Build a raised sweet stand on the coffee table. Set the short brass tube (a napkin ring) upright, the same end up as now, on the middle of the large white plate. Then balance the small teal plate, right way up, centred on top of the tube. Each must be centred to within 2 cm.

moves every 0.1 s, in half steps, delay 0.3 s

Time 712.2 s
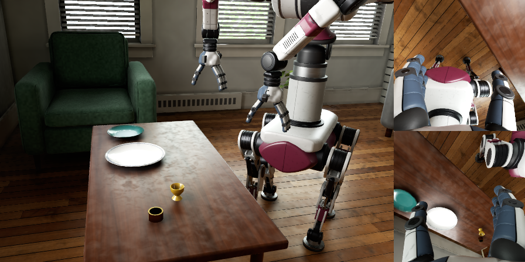C521 R517586621500600500586500448126t500425645i523574647m500574647r477574647e517473564 L571607550500600500414500552126t500576645i523426647m500426647r477426647e610492510

hold
R500504500 L500506500
R501516503501500498500e497526489 L501518503501500498500e497522492
R503532504503500499500e490552479 L502534505503500499500e492542480
R501546503504500497500e483574471 L503546504503500499500e489556474
R504560509507500495500e483590471 L502554501e486562475
R510568519513500493500e483598471 L503554504501500498500e484562478
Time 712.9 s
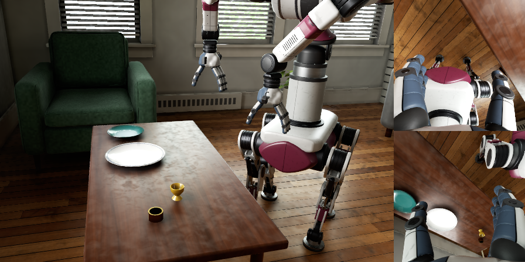C521 R517589622501600501586500448126t500425645i523574647m500574647r477574647e517475564 L571610551501600501414500552126t500576645i523426647m500426647r477426647e610494510

R513564523514500491500e484594474 L501548503e483558476
R514556521514500491500e484590474 L500542500e484554474
R514554521513500493500e486590475 L500540500e484554474
R514552521513500493500e488590476 L501540503e484554474
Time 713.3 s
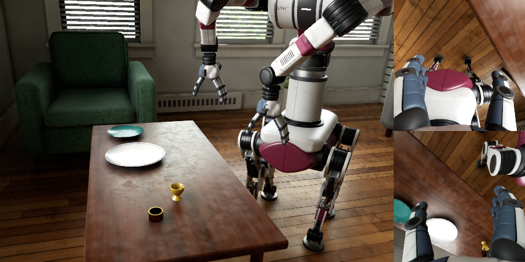C521 R519604626506599509586500448126t500425645i523574647m500574647r477574647e513499556 L572622552502600502414500552126t500576645i523426647m500426647r477426647e606510504

R513550523514500491500e487590477 L500540500e484554474
R513548523514500491500e486588479 L499538497e484554474
R514546525514500491500e488590480 L499538497e486554475
R516546526514500491500e490590484 L498538499e485554477
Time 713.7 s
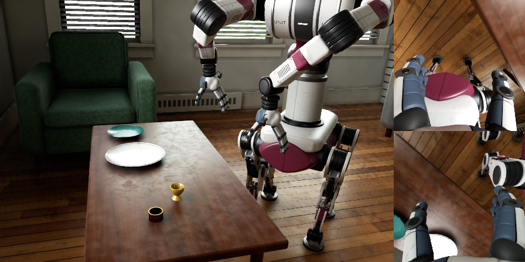C521 R522614630511598518586500448126t500425645i523574647m500574647r477574647e510513552 L572630552502600502414500552126t500576645i523426647m500426647r477426647e604519499

R516542526513500493500e490588484 L496536498499500502500e486554479
R513538523512500495500e491582486 L497532496e486550479
R511528517509500496500e491572486 L497526494497500501500e486544479
R508516511506500497500e492548489 L497514494496500503500e490530484
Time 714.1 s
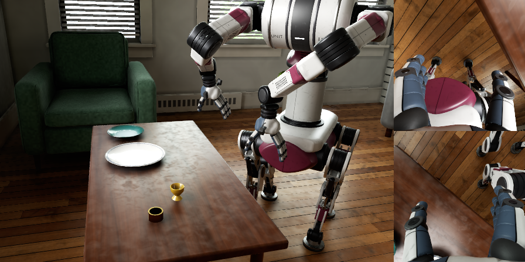C521 R525625636518594529586500448126t500425645i523574647m500574647r477574647e507537547 L571639551501600502414500552126t500576645i523426647m500426647r477426647e600534493

Re496518495 L497502496e497512494
L499498497
hold
hold
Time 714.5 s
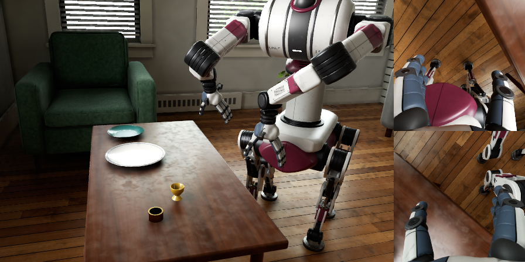C521 R527629639520592533586500448126t500425645i523574647m500574647r477574647e506548545 L571643550500600501414500552126t500576645i523426647m500426647r477426647e598540490

hold
R495500484497500501500t500507500i500493500m500493500r500493500 L501502503498500499500
R488502462495502502500t500512500i500488500m500488500r500488500
R481504436494502503500t500511500i500489500m500489500r500489500
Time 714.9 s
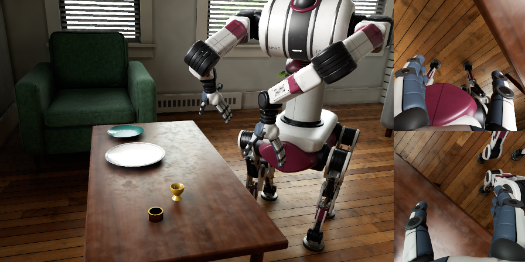C521 R527629639520592533586500448126t500425645i523574647m500574647r477574647e506548545 L570642550500600500414499552126t500576645i523426647m500426647r477426647e598540489

R473506416490502506500t500509499i500490499m500490499r500490499 L500500500
R469506403489502508500t500507499i500489499m500489499r500489499
R467506398487504507500t500506500i500489500m500489500r500489500
R467506393487504507500t500506500i500488500m500488500r500488500
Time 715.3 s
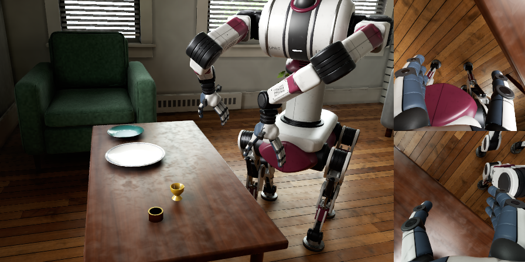C521 R524629629518594529585500447108t500436646i523561647m500561647r477561647e507541542 L571643550500600500414500552126t500576645i523426647m500426647r477426647e598540490

R466506395487504507500t500507500i500487500m500487500r500487500
R466506395487504507500t500509500i500489500m500489500r500489500
R466508395487504507500t500509500i500495500m500495500r500495500
R468508396487504507500t500510499i500497500m500497500r500497500
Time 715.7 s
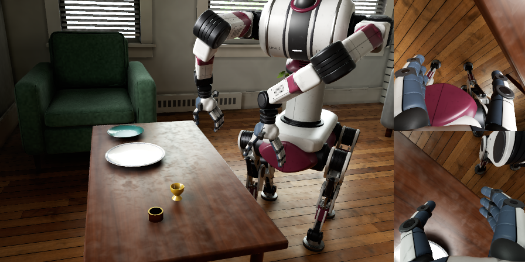C521 R516631604513597519584500445084t500444645i523545647m500545647r477545647e514518536 L570643550500600500414500552126t500576645i523426647m500426647r477426647e598540490

R468506396487504507500t500510499
R466506395487502507500t500501500i500497500m500497500r500497500
R466506395486502506500t500510499i500493499m500493499r500493499
R468506396486504506500t500501500i500499500m500499500r500499500
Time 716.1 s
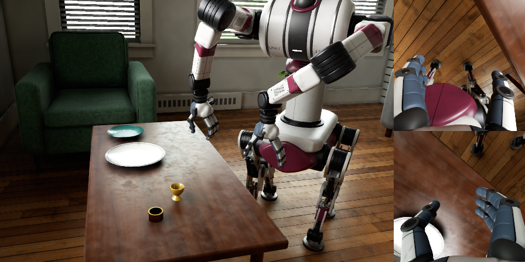C521 R510632584509599511582499443070t500452645i523540647m500540647r477540647e516509536 L570643550500600500414500552126t500576645i523426647m500426647r477426647e598540490

R468506396487504507500t500511499i500497500m500497500r500497500
R467506393486504509500t500501500i500503500m500503500r500503500
R466506395486504509500i500503500m500503500r500503500
R466506395487504507500
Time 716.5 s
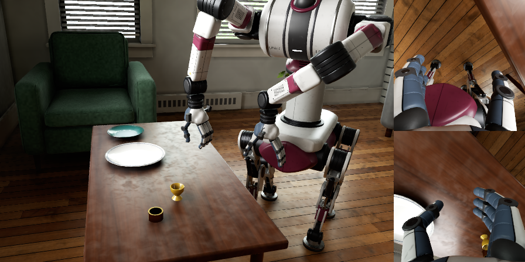C521 R502633558503600501581498441059t500459645i523536646m500536646r477536646e515499538 L570643550500600500414500552126t500576645i523426647m500426647r477426647e598540490

R466506395487504507500
R466506395487502507500
R468508396487502507500
R466508395486504506500
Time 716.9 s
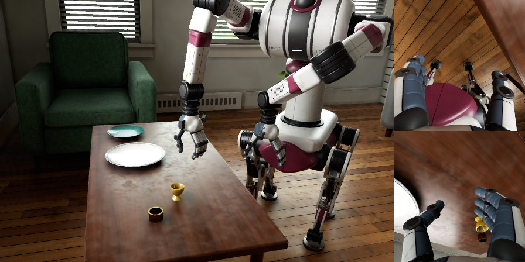C521 R495634538498600493579497439061t500460645i523538646m500538646r477538646e512498541 L570643550500600500414500552126t500576645i523426647m500426647r477426647e598540490

R467506393485504508500
R466506395486504509500
R469506394487502507500
R466508395487502507500
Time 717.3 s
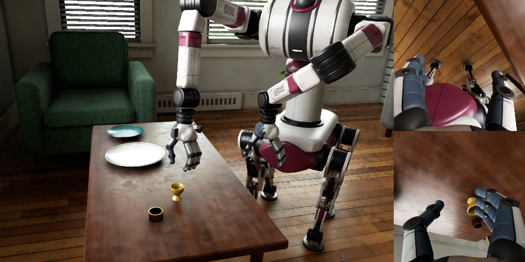C521 R487636513492598483578495437061t500460645i523539646m500539646r477539646e500503547 L570643550500600500414500552126t500576645i523426647m500426647r477426647e598540490

R468508396486502509500
R471508399487502507500
R473508408487502507500
R478508425488502505500
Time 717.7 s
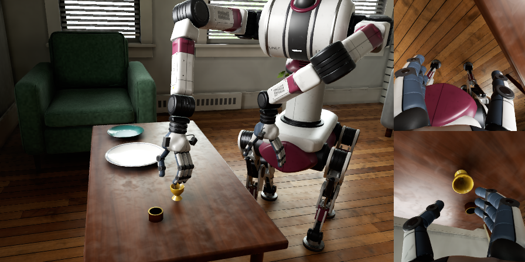C521 R480637490486596475576495436061t500460645i523539646m500539646r477539646e496515549 L571643550500600500414500552126t500576645i523426647m500426647r477426647e598540490

R487504442491500504500
R492504462494500503500
R497504476
R498502483497500501500
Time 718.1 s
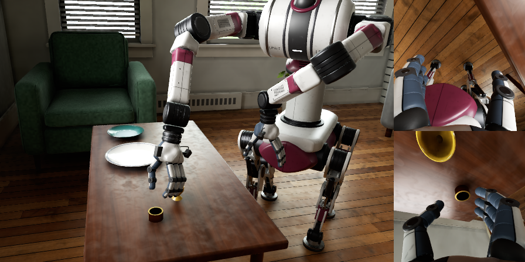C521 R475638474482593469575493435061t500460645i523539646m500539646r477539646e497527547 L570643550500600500414500552126t500576645i523426647m500426647r477426647e598540490

R499502488497500501500
hold
hold
hold
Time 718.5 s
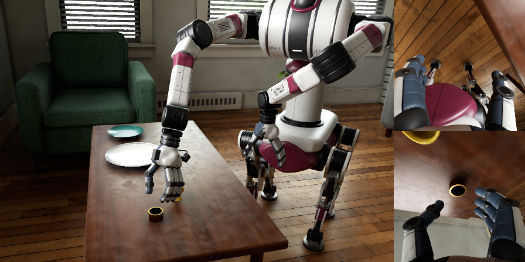C521 R474638470481593467575492435061t500460645i523539646m500539646r477539646e499530546 L570643550500600500414500552126t500576645i523426647m500426647r477426647e598540490

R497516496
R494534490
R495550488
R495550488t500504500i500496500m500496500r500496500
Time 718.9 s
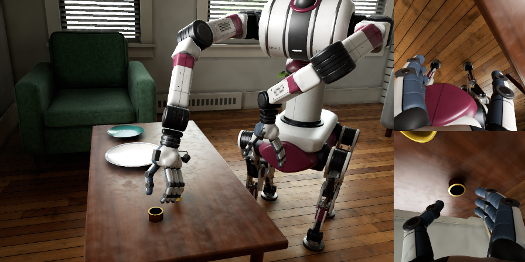C521 R474639469481592467575492435061t500460645i523539646m500539646r477539646e499532546 L571643550500600500414500552126t500576645i523426647m500426647r477426647e598540490

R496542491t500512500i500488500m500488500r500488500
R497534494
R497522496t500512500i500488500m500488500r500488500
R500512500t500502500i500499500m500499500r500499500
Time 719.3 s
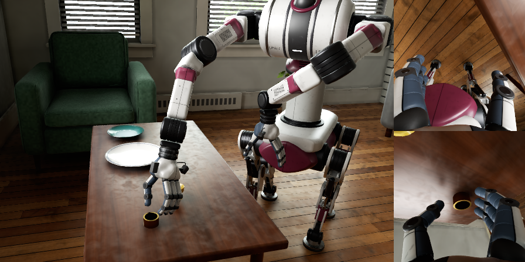C521 R473649467481593467575492435054t500463645i523535646m500535646r477535646e504547546 L570643550500600500414500552126t500576645i523426647m500426647r477426647e598540490

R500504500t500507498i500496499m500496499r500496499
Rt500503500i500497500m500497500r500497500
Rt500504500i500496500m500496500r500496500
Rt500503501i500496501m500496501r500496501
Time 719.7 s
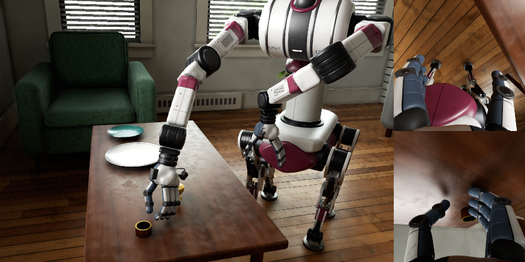C521 R473652467481592467575492435037t500472644i523526646m500526646r477526646e507552547 L570643550500600500414500552126t500576645i523426647m500426647r477426647e598540490

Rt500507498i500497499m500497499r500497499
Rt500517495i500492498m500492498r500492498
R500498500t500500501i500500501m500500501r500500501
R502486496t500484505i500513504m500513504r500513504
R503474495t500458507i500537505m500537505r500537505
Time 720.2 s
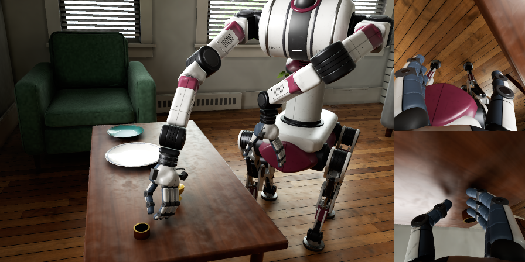C521 R473652467481592467575492435025t500479644i523521646m500521646r477521646e507552547 L571643550500600500414500552126t500576645i523426647m500426647r477426647e598540490

R507464490497498501500t500449501i500541501m500541501r500541501
R511464488495496502500t500458497i500534497m500534497r500534497
R515470481488490501500t500476495i500523495m500523495r500523495
R516480474483486502500t500488496i500513497m500513497r500513497
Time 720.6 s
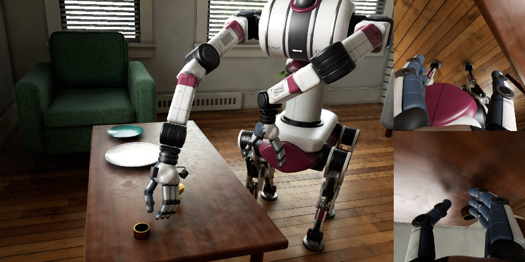C521 R473650466481592467575492435048t500468648i523534650m500534650r477534650e506549546 L570643550500600500414500552126t500576645i523426647m500426647r477426647e598540490

R517488468480482503500
R518492464478480504500
R518496464475480505500
R518500464475480505500
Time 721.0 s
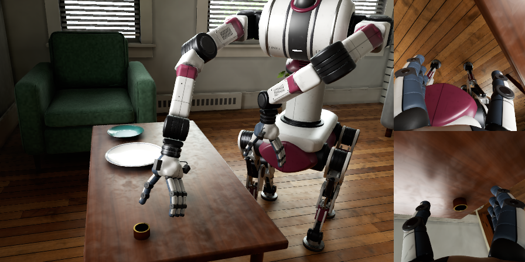C521 R476643461482588456581488442124t500429645i523571647m500571647r477571647e503541545 L570643550500600500414500552126t500576645i523426647m500426647r477426647e598540490

R520500465475478505500t500499500
R517500466476480503500
R517498471480484503500
R507498479485488503500
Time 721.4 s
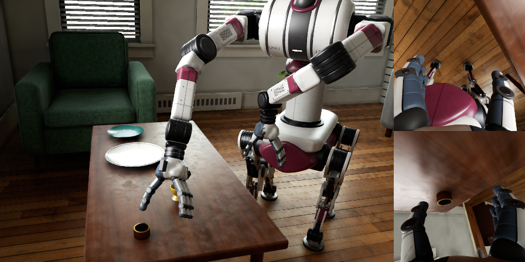C521 R480642454486580441588482455126t500427645i523572647m500572647r477572647e503543546 L571643550500600500414500552126t500576645i523426647m500426647r477426647e598540490

R504498484487490503500
R499502493490494502500
hold
R501500498497498501500t500498500i500502500m500502500r500502500
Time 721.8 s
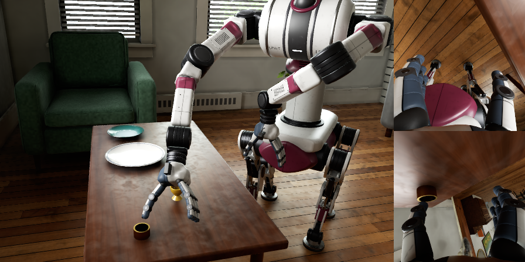C521 R483641447493570429593479470126t500426645i523572647m500572647r477572647e502556552 L571643550500600500414500552126t500576645i523426647m500426647r477426647e598540490

hold
hold
hold
hold
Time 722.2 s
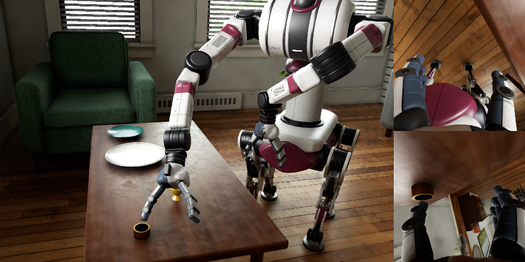C521 R483641446494567426594479474126t500425645i523574646m500574646r477574646e502558554 L570643550500600500414500552126t500576645i523426647m500426647r477426647e598540490

hold
R502508496498500499500
R500516496497500501500
R498522495
R499522497
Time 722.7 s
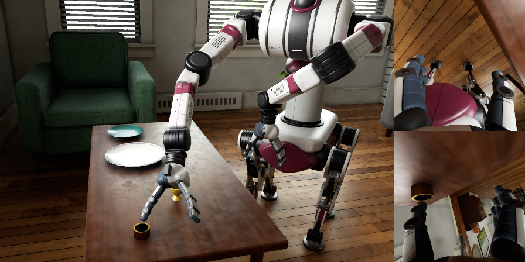C521 R483641446494567426594479474126t500424645i523574646m500574646r477574646e502558554 L570643550500600500414500552126t500576645i523426647m500426647r477426647e598540490

R503520506504500497500
R505510512509500496500
R507502513512500495500
R507500517513500493500
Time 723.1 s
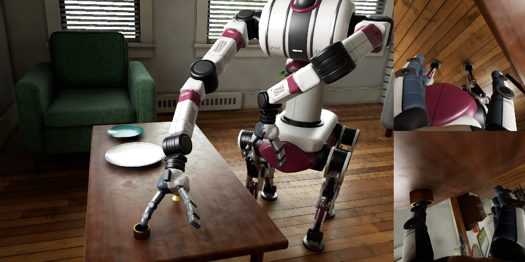C521 R484646446495567426594479474126t500424645i523574646m500574646r477574646e509566553 L570643550500600500414500552126t500576645i523426647m500426647r477426647e598540490

R513500523516500490500
R515498528519500490500
R517498533519500490500
R517498533519500490500e473476509
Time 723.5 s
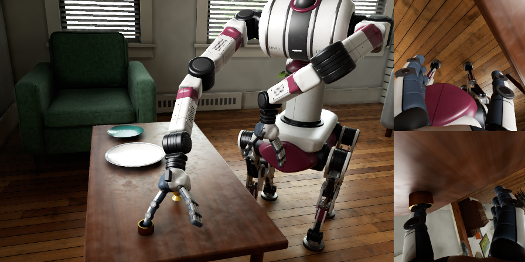C521 R486647449498574433593477472126t500424645i523574646m500574646r477574646e504561553 L571643550500600500414500552126t500576645i523426647m500426647r477426647e598540490

R516498531519500490500
R513498527518500491500
R511498522515500492500
R507498513510500494500
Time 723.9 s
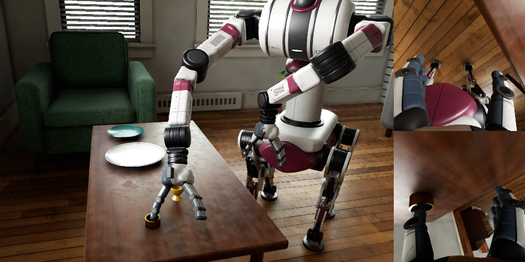C521 R489647456504582443591474468126t500424645i523574646m500574646r477574646e499555555 L570643550500600500414500552126t500576645i523426647m500426647r477426647e598540490

R505500507
R503498504503500499500
R502484501
R499470502t500505500i500496500m500496500r500496500
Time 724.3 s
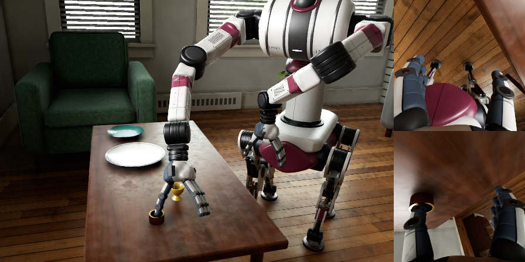C521 R491647460507586450590473466126t500424645i523574646m500574646r477574646e497553555 L571643550500600500414500552126t500576645i523426647m500426647r477426647e598540490

R492462503502506501500t500513500i500488500m500488500r500488500
R488464505503512504500t500512500i500488500m500488500r500488500
R478476507503522506500t500510500i500489500m500489500r500489500
R470490509504530509500t500507500i500489500m500489500r500489500e500462487
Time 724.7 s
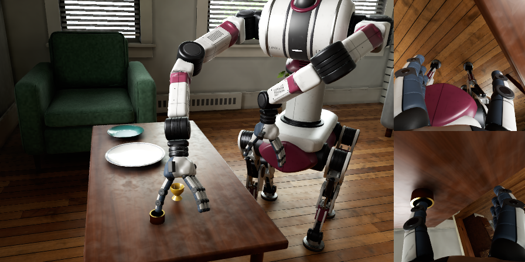C521 R490641460506587450589473464121t500429645i523569647m500569647r477569647e494547555 L570643550500600500414500552126t500576645i523426647m500426647r477426647e598540490

R467500512506532510500t500506500i500489500m500489500r500489500e508468480
R467502512506534510500t500506500i500489500m500489500r500489500e515472476
R465500511503534511500t500506500i500489500m500489500r500489500e518478478
R468500510503532511500t500508500i500489500m500489500r500489500
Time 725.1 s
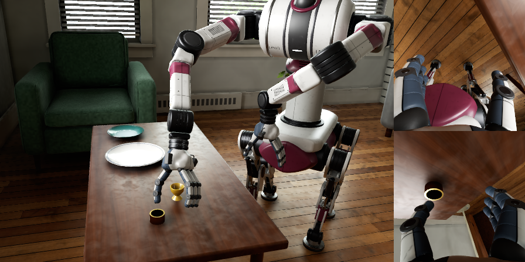C521 R485638462493588453584479449099t500439645i523556647m500556647r477556647e493540554 L571643550500600500414500552126t500576645i523426647m500426647r477426647e598540490

R473500509504528509500t500509500i500496500m500496500r500496500
R480502508503522506500t500510500i500495500m500495500r500495500
R484500505503516504500t500510500
R490498502503510504500t500499500i500499500m500499500r500499500
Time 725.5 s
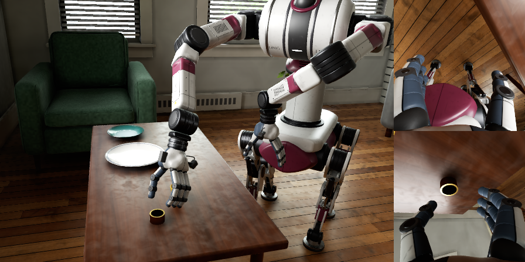C521 R477639465475588460569487429077t500447646i523542647m500542647r477542647e497536548 L571643550500600500414500552126t500576645i523426647m500426647r477426647e598540490

R495500502501506503500t500506499i500495499m500495499r500495499
Rt500501500i500499500m500499500r500499500
R497500501500502500500t500504499
R500500500t500501500i500501500m500501500r500501500
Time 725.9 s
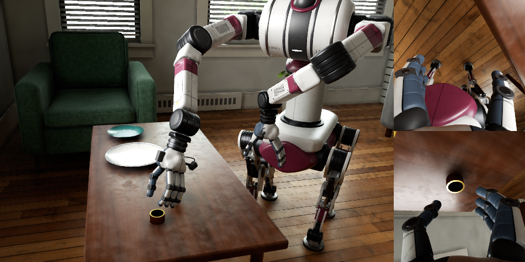C521 R475639466469588463563490423069t500453646i523540647m500540647r477540647e499536547 L571643550500600500414500552126t500576645i523426647m500426647r477426647e598540490

Rt500510499i500495500m500495500r500495500
Rt500503500i500500499m500500499r500500499
Rt500506500i500498500m500498500r500498500
Rt500499500i500502500m500502500r500502500
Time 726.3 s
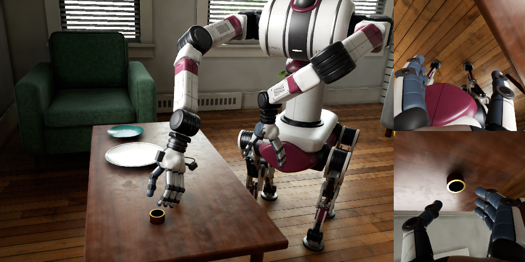C521 R475639466469588464562490422065t500456645i523539647m500539647r477539647e499536547 L571643550500600500414500552126t500576645i523426647m500426647r477426647e598540490

R500504500
R496518498i500502500m500502500r500502500
R495532497
R492544494
R493548492t500504500i500496500m500496500r500496500
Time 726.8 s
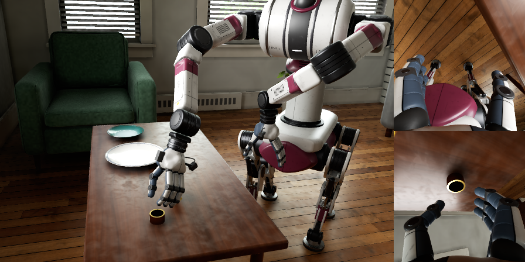C521 R475639466469588464562490423060t500460645i523538646m500538646r477538646e500537547 L571643550500600500414500552126t500576645i523426647m500426647r477426647e598540490

R495544493t500512500i500488500m500488500r500488500
R496532495t500512500i500488500m500488500r500488500
R496520498t500512500i500488500m500488500r500488500
R498510499t500503500i500499500m500499500r500499500
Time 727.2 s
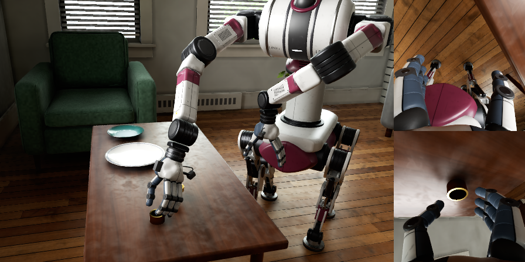C521 R473648464469588464562490422058t500461645i523537646m500537646r477537646e505549546 L571643550500600500414500552126t500576645i523426647m500426647r477426647e598540490

R499504497t500511497i500495499m500495499r500495499
Rt500518494i500492498m500491498r500493498
Rt500518494m500489497r500492498
Rt500518494i500488497m500486497r500492498
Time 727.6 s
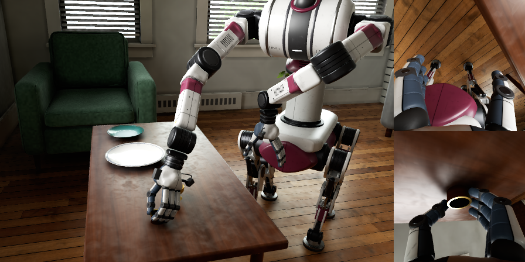C521 R472652464469588464562490423039t500471645i523527647m500528647r477526647e508554546 L570643550500600500414500552126t500576645i523426647m500426647r477426647e598540490

Ri500487497m500485497r500494499
Rm500484496
R499498502
R498484504
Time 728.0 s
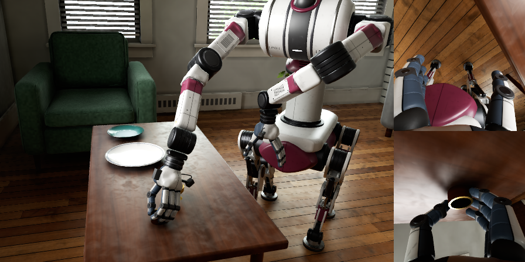C521 R472652464469588464562490423034t500476644i523526646m500527647r477519644e508554546 L571643550500600500414500552126t500576645i523426647m500426647r477426647e598540490

R497466510
R490450533t500516495m500485496e438418515
R481448562e425404531
R474466586t500517495i500487497m500484496e428416544
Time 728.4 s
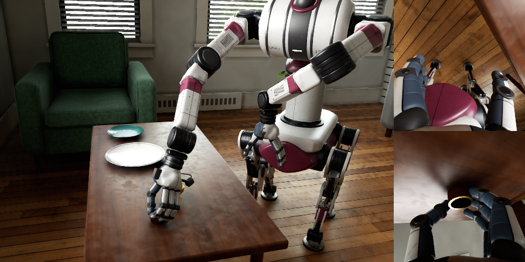C521 R472650464469588463562490423034t500476644i523526646m500527647r477515644e504548547 L570643550500600500414500552126t500576645i523426647m500426647r477426647e598540490

R470486602t500520493i500486496m500483495r500498499e434438554
R469498608i500485496e437458565
R469498608e439470574
R469496608t500519493e442480582
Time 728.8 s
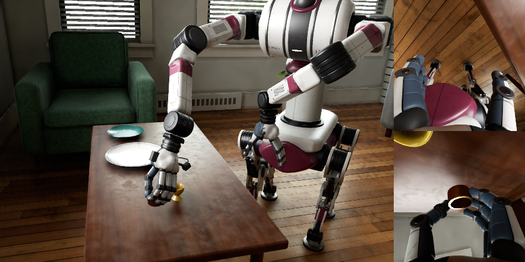C521 R468642478469588463562490423034t500476644i523526647m500527647r477515644e489531555 L571643550500600500414500552126t500576645i523426647m500426647r477426647e598540490

R469500608e446486587
R466498604t500518494i500486496r500501501e453488591
R468498605502500501500e459492593
R468498605
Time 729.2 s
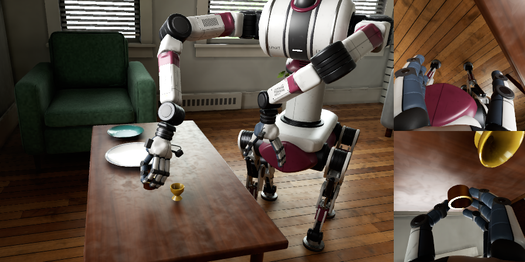C521 R461641501469588463562490423034t500476644i523526647m500527647r477513643e477526573 L571643550500600500414500552126t500576645i523426647m500426647r477426647e598540490

R468500605
R466498604
R467498607
R467498607
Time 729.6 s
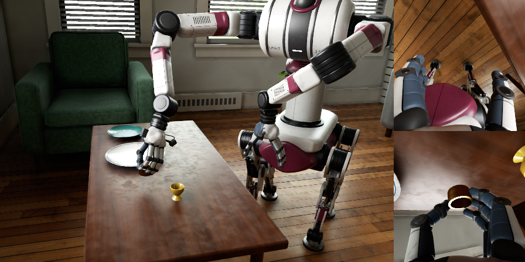C521 R454641524469588464563490423034t500476644i523526647m500527647r477514644e469524594 L570643550500600500414500552126t500576645i523426647m500426647r477426647e598540490

R468500605t500517495m500484496
R470500602e506502602
R472500594e510504593
R476498578e512500573
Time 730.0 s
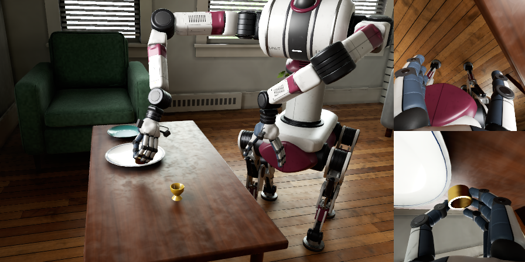C521 R448640547469588464563490423034t500476644i523526647m500527647r477514644e467523615 L570643550500600500414500552126t500576645i523426647m500426647r477426647e598540490

R482500561e512502560
R488500541t500516495i500487497m500485496r500501500e509504543
R491498527t500515495e508504529
R494498515e505502516
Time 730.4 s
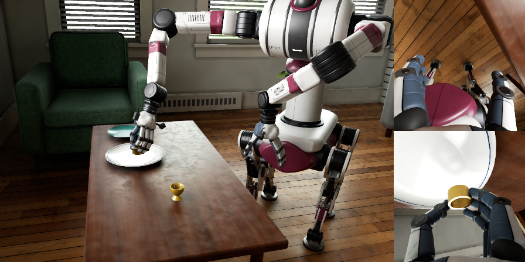C521 R442640565469588464563490423034t500476645i523526647m500527647r477514644e469524632 L571643550500600500414500552126t500576645i523426647m500426647r477426647e598540490

R497500510e503502508
Re501502503
hold
hold
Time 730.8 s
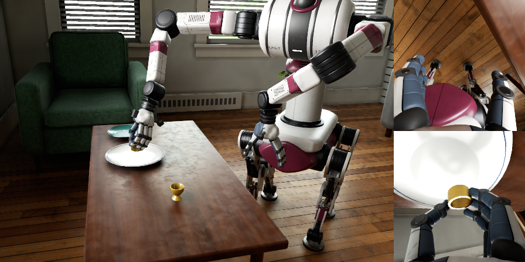C521 R440640570469588464563490423034t500476645i523526647m500527647r477515644e471524637 L570643550500600500414500552126t500576645i523426647m500426647r477426647e598540490

hold
R493512505
R487524511
R488534514
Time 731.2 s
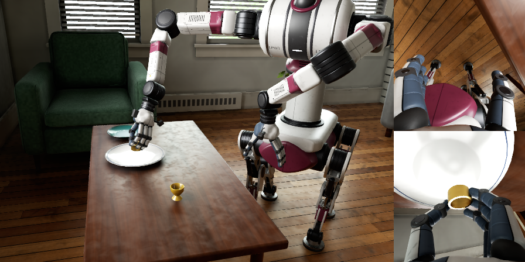C521 R440640571469588464563490423034t500476645i523526647m500527647r477515644e471524637 L571643550500600500414500552126t500576645i523426647m500426647r477426647e598540490

R490538511e500528491
R495534506e501528494
R498524504e500518496
R500514500e501514498
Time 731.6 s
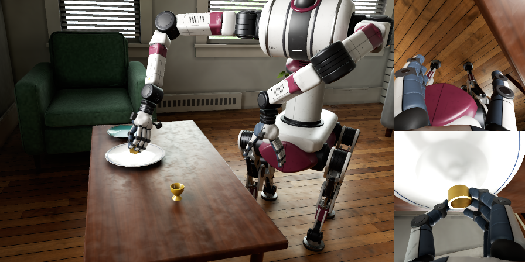C521 R438644573469588464562490422034t500476645i523526647m500527647r477515644e470527635 L571643550500600500414500552126t500576645i523426647m500426647r477426647e598540490

R500508500t500511496i500491497m500489497e502510501
Rt500504499i500497499m500496499e501504503
Rt500499500i500501500m500501500r500501500
Rt500498500i500502500m500502500r500502500
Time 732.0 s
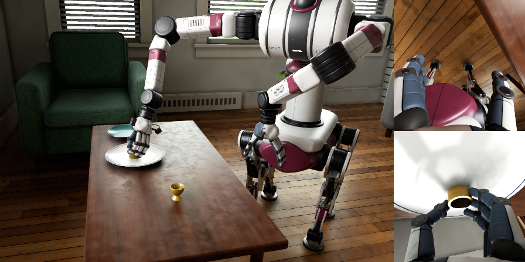C521 R438650573469588464562490423034t500475645i523526647m500527647r477515644e471532634 L570643550500600500414500552126t500576645i523426647m500426647r477426647e598540490

R500500500t500497500i500503500m500503500r500504500
Rt500496500i500504500m500504500r500505500
Rt500490500i500509500m500509500r500515502
Rt500492500i500506500m500505500r500515502
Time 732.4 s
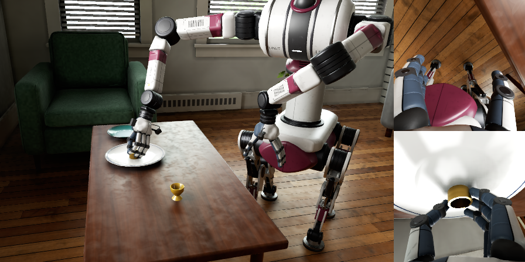C521 R438650573469588464562490423038t500473645i523527647m500529647r477516644e470532634 L570643550500600500414500552126t500576645i523426647m500426647r477426647e598540490

Rr500512502
Rr500507501
hold
hold
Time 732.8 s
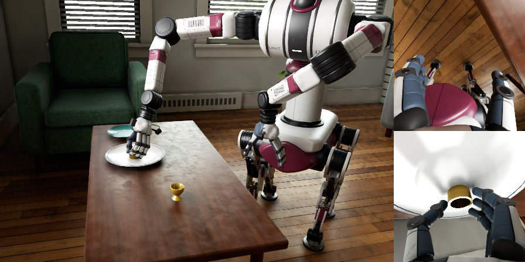C521 R438650573469588464562490423052t500465645i523535647m500535647r477530646e470532634 L570643550500600500414500552126t500576645i523426647m500426647r477426647e598540490

R500482500
R499462502t500504500i500496500m500496500r500496500e506480528
R501440512505500503500t500512500i500488500m500488500r500488500e513470549
R506434528512498504500t500512500i500488500m500488500r500488500e522474567
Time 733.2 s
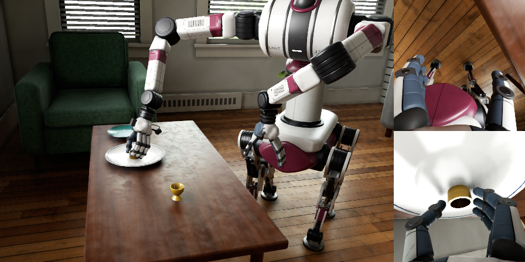C521 R438649574469588464563491423054t500464645i523535647m500535647r477535647e471531635 L570643550500600500414500552126t500576645i523426647m500426647r477426647e598540490

R511458544521496507500t500512500i500488500m500487500r500488500
R510488559531494509500t500504499i500498499m500497499r500498499
R506504566536494514500t500512496i500493498m500493498r500493498
R506506566536494514500t500502500i500499500m500498500r500499500
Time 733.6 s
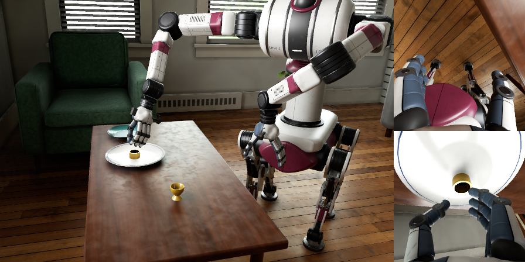C521 R439638579466590471564499423031t500475645i523523647m500523647r477523647e474526647 L571643550500600500414500552126t500576645i523426647m500426647r477426647e598540490

R507508569536494514500t500509497i500494499m500494499r500494499
R506508566536494514500t500499502i500499501m500499501r500499501
R506508566536496514500t500504500i500498500m500497500r500498500
R506508566537496515500t500496502i500502501m500501501r500502501
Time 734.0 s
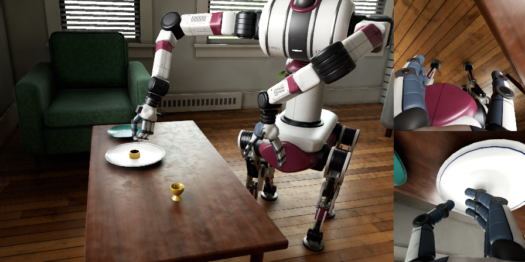C521 R440639594458591493566525429019t500481643i523519646m500519646r477519646e476527650 L571643550500600500414500552126t500576645i523426647m500426647r477426647e598540490

R508508567538494513500t500497501i500501500r500501500
R506508566537494512500t500497501
R506508566534496513500m500501500
R506508562532496512500
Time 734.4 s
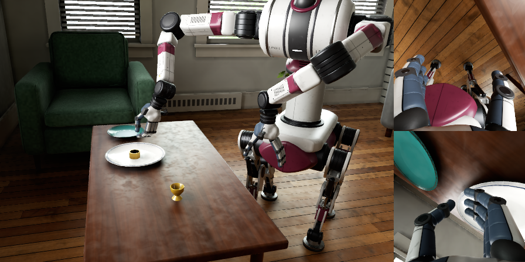C521 R441640609449585515565549442019t500481644i523519646m500518647r477518646e475527648 L570643550500600500414500552126t500576645i523426647m500426647r477426647e598540490

R506508550528496510500
R504506540522498509500
R503504529515498506500
R503502520510498503500
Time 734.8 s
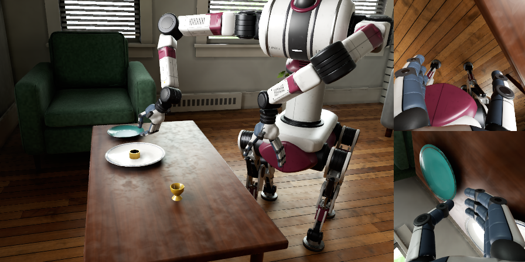C521 R443642622441575531562566458020t500480645i523519646m500518647r477518646e473528642 L571643550500600500414500552126t500576645i523426647m500426647r477426647e598540490

R502502510505500503500
R500502504504500502500
hold
hold
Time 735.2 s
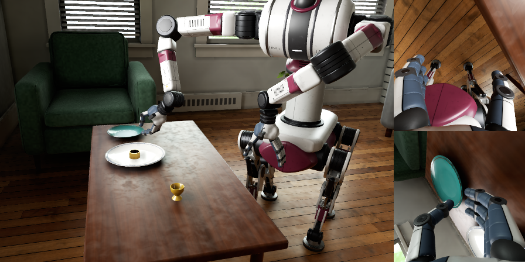C521 R443642627438570536560572464020t500480645i523519646m500518647r477518646e472530639 L571643550500600500414500552126t500576645i523426647m500426647r477426647e598540490

hold
R492514507
R484530514
R477538518
R475536518
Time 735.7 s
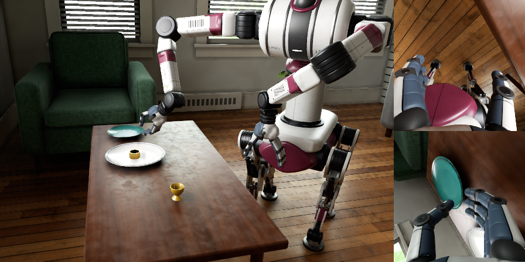C521 R443643627438570537560572464020t500480645i523519646m500518647r477518646e471530637 L571643550500600500414500552126t500576645i523426647m500426647r477426647e598540490

R475524518
R476512517
R479504514
R483502511t500504500i500497500m500496500r500497500
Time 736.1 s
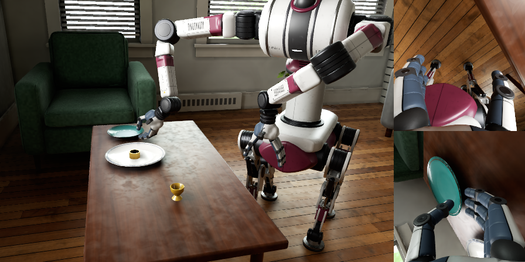C521 R438650631438569537560572465021t500480645i523519646m500518647r477518646e470534632 L570643550500600500414500552126t500576645i523426647m500426647r477426647e598540490

Ri500496500m500495500r500496500
Rt500505500m500499500
R503502499t500505500i500496500r500496500
Rt500505500i500496500r500496500
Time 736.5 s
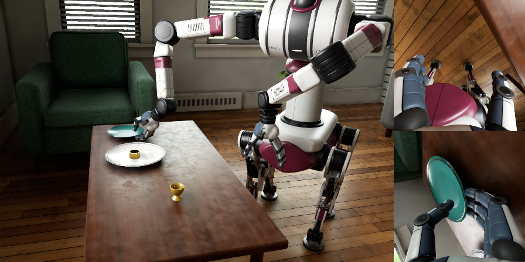C521 R434651634438570537560572464019t500481645i523518646m500518647r477517646e470534632 L570643550500600500414500552126t500576645i523426647m500426647r477426647e598540490

R504502497t500505500i500496500r500496500
R504502497t500505500i500496500r500501500
R504504497t500505500i500501500r500501500
Rt500505500m500501500
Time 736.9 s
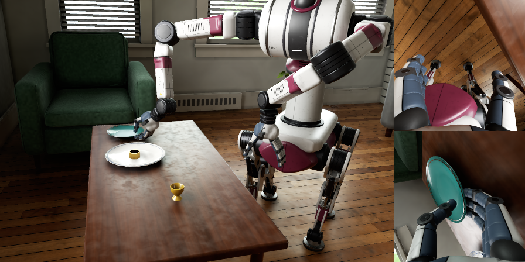C521 R434652634438570537560572464013t500486645i523514646m500517647r477514646e470534631 L570643550500600500414500552126t500576645i523426647m500426647r477426647e598540490

Rt500502500i500498500m500499500r500499500
Rt500509495i500493498m500495498r500494498
Rt500517490i500487496m500490497r500488496
Rt500523485i500485494m500486495r500486494
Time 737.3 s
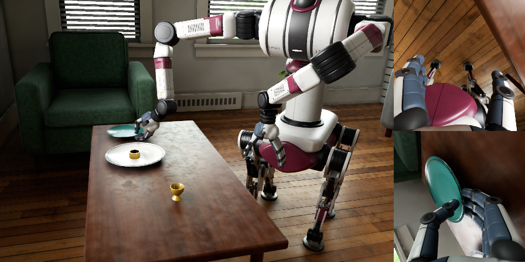C521 R435652633438569537560572465005t500492645i523513647m500515646r477514646e470534631 L571643550500600500414500552126t500576645i523426647m500426647r477426647e598540490

Rt500521487r500488495
R500498500502500505500
R500494500506500510500
R500490500511500517500
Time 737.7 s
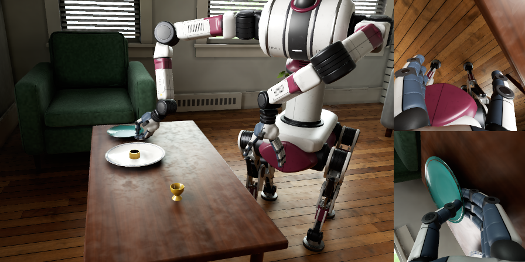C521 R435652633438570537560572464000t500496642i523509646m500511645r477509645e470534631 L571643550500600500414500552126t500576645i523426647m500426647r477426647e598540490

R500488500515502523500e499530463
R500486500518500530500
R497484501519500532500
R497480501517500532500
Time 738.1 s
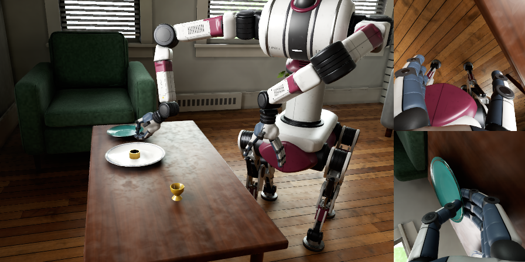C521 R434651633432561541553579469000t500496643i523508646m500511645r477509645e470536627 L570643550500600500414500552126t500576645i523426647m500426647r477426647e598540490

R500476500518500527500
R501462498512500520500
R503446495507500513500e493476487
R513448475503492506500m500491497e491464469
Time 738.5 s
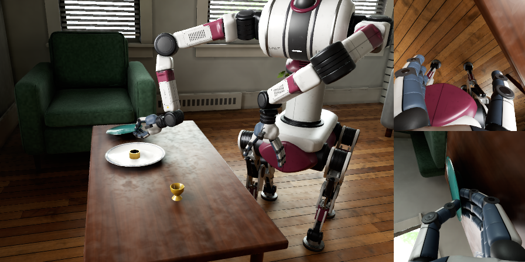C521 R434646634420537548532593481000t500495644i523508646m500511645r477509645e471546616 L570643550500600500414500552126t500576645i523426647m500426647r477426647e598540490

R523460451503484504500e494472441
R530478432502480501500e503488411
R535490424502478501500e514502390
R538494418501476503500e524510388
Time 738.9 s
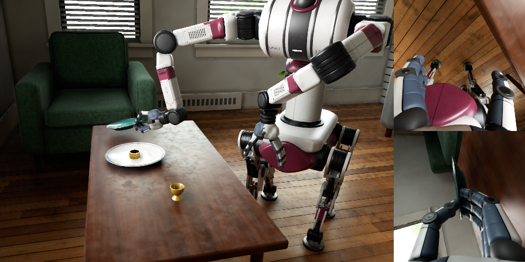C521 R436636628416532544528595485000t500494644i523508646m500511645r477509645e469540609 L571643550500600500414500552126t500576645i523426647m500426647r477426647e598540490

R539496419501476503500e530514394
R539498421502476501500e536514399
R537498420502476501500e541512408
R538498418499476502500e545512413
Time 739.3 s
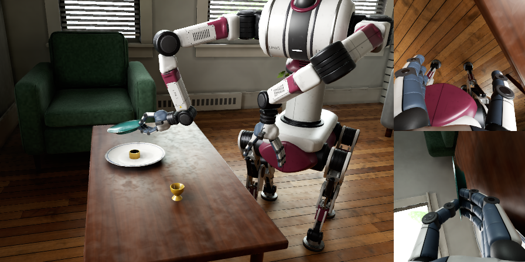C521 R444635611409531528530595490000t500494644i523508646m500511645r477509645e473541587 L570643550500600500414500552126t500576645i523426647m500426647r477426647e598540490

R539498419499476502500e548512421
R539498421502476501500e548508428
R535496424501478503500e552506430
R529496434499480502500e545506444
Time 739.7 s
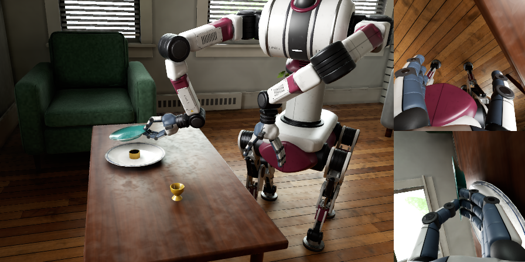C521 R451634596406532513531595495000t500494644i523508646m500511645r477509645e480542572 L571643550500600500414500552126t500576645i523426647m500426647r477426647e598540490

R524498449501484503500
R517498466501488503500
R512498477499492502500e523502478
R506498485e523500478
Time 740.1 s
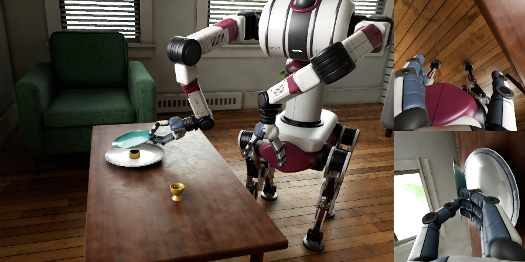C521 R458634580405531499531595500000t500494644i523508646m500511645r477509645e490543558 L570643550500600500414500552126t500576645i523426647m500426647r477426647e598540490

R504498493e518500482
R501500498e510502489
hold
hold
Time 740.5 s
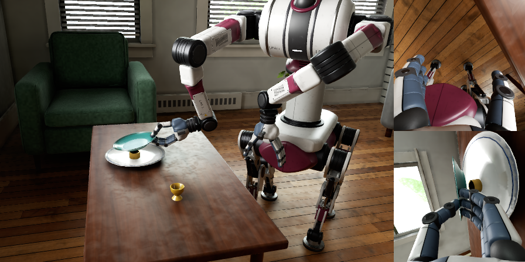C521 R460634576405531494531595502000t500494644i523508646m500511645r477509645e495543552 L570643550500600500414500552126t500576645i523426647m500426647r477426647e598540490

hold
R496512500
R491526500500498500500
R494528499502498492500
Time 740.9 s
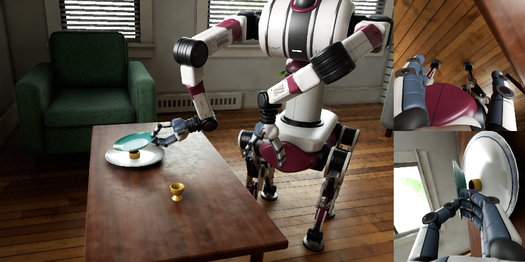C521 R460634575405531494531595502000t500494644i523508646m500511645r477509645e496544552 L570643550500600500414500552126t500576645i523426647m500426647r477426647e598540490

R498520499501500485500
R500514500501500476500
R501514503502500470500
R502512501504500466500e472448515
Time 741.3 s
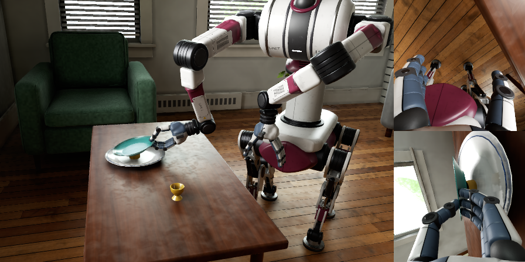C521 R459639575407536494536593502000t500494644i523508646m500510645r477509645e495545553 L570643550500600500414500552126t500576645i523426647m500426647r477426647e598540490

R500512500502500465500
R501510498502500470500
R503508499501500476500
R500504500502500483500
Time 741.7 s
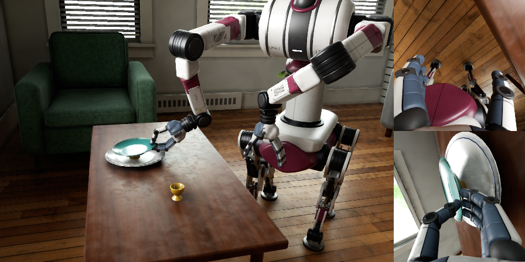C521 R459642575418557494557582504000t500496643i523508646m500511645r477509645e490535555 L570643550500600500414500552126t500576645i523426647m500426647r477426647e598540490

R499504502501500489500
R500502500499500493500
R500502500500500496500t500515491i500490496m500492497r500491497
Rt500505498i500497499m500497499r500497499
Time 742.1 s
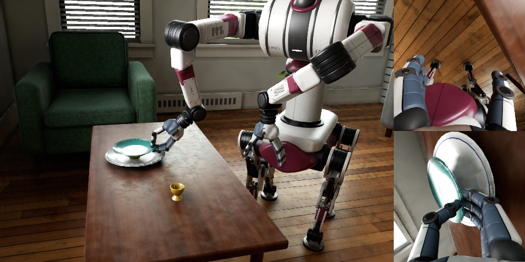C521 R460644575426567495567574505000t500496643i523508646m500511645r477509645e488530557 L571643550500600500414500552126t500576645i523426647m500426647r477426647e598540490

Rt500499500i500501500m500501500r500501500
Rt500498500i500502500m500502500r500502500
Rt500497500i500503500m500503500r500503500
Rt500496500i500504500m500504500r500504500
Rt500488501i500506500m500506500r500506500
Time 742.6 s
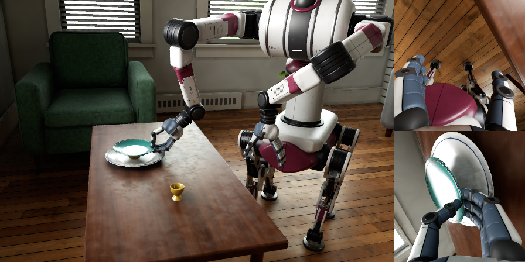C521 R460644575428569495569572505001t500494643i523510647m500513646r477511646e487528558 L571643550500600500414500552126t500576645i523426647m500426647r477426647e598540490

Rt500487501m500504500r500504500
Rt500491501m500501501r500503501
Ri500502500
hold
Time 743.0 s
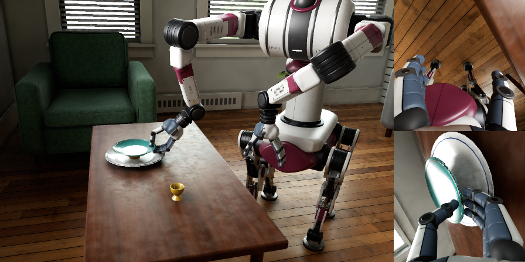C521 R460644575428569495569572505012t500488644i523515646m500517646r477515646e487528558 L571643550500600500414500552126t500576645i523426647m500426647r477426647e598540490

Rt500499501
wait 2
R513494500
R529488501t500496500i500504500m500504500r500504500
R538482501499500497500t500488500i500513500m500513500r500513500
R539476502500500496500t500480500i500520500m500520500r500520500
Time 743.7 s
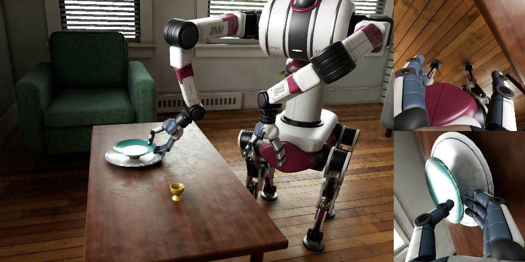C521 R460644575428569495569572505019t500481645i523517646m500517647r477517647e487528558 L570643550500600500414500552126t500576645i523426647m500426647r477426647e598540490

R538458504501500489500
R537440503502500483500
R533434501502500479500
R530438502501500480500
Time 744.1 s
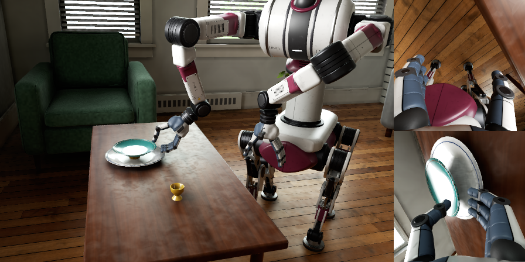C521 R468639576430571495571570505046t500468645i523532647m500531647r477532647e488523556 L570643550500600500414500552126t500576645i523426647m500426647r477426647e598540490

R523454503501500485500
R515468501501500489500
R509482500501500494500
R503490499
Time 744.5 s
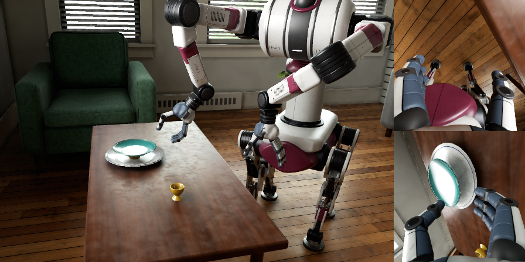C521 R475626576441580495580560506059t500461645i523538646m500538647r477538647e487504559 L571643550500600500414500552126t500576645i523426647m500426647r477426647e598540490

R502496501501502498500
hold
R500500500500500500500
hold
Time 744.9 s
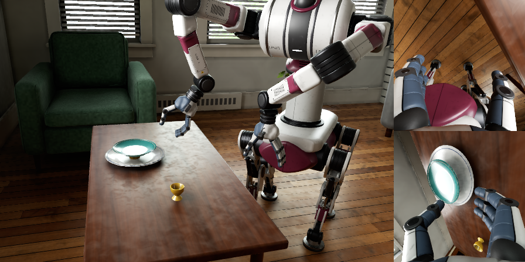C521 R477623577444583496582556506059t500460645i523538646m500538647r477538647e488500561 L571643550500600500414500552126t500576645i523426647m500426647r477426647e598540490

hold
hold
hold
hold
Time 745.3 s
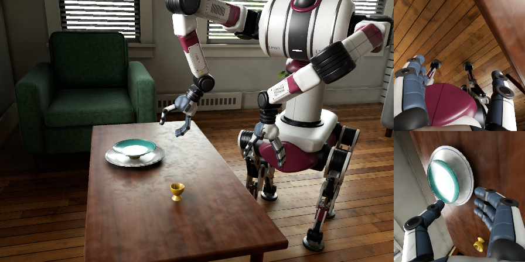C521 R477623577444583496583556506059t500460645i523538646m500538647r477538647e488500561 L570643550500600500414500552126t500576645i523426647m500426647r477426647e598540490

hold
hold
hold
hold
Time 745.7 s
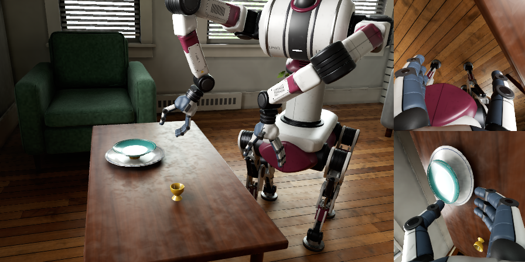C521 R477623577444583496583556506059t500460645i523538646m500538647r477538647e488500561 L571643550500600500414500552126t500576645i523426647m500426647r477426647e598540490

hold
hold
hold
hold
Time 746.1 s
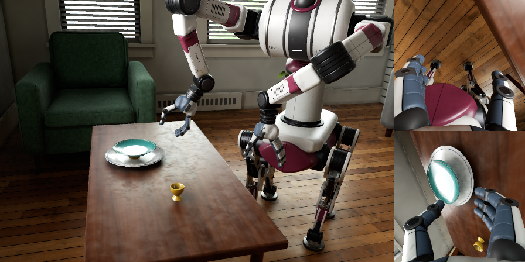C521 R477623577444583496583556506059t500460645i523538646m500538647r477538647e488500561 L571643550500600500414500552126t500576645i523426647m500426647r477426647e598540490

done
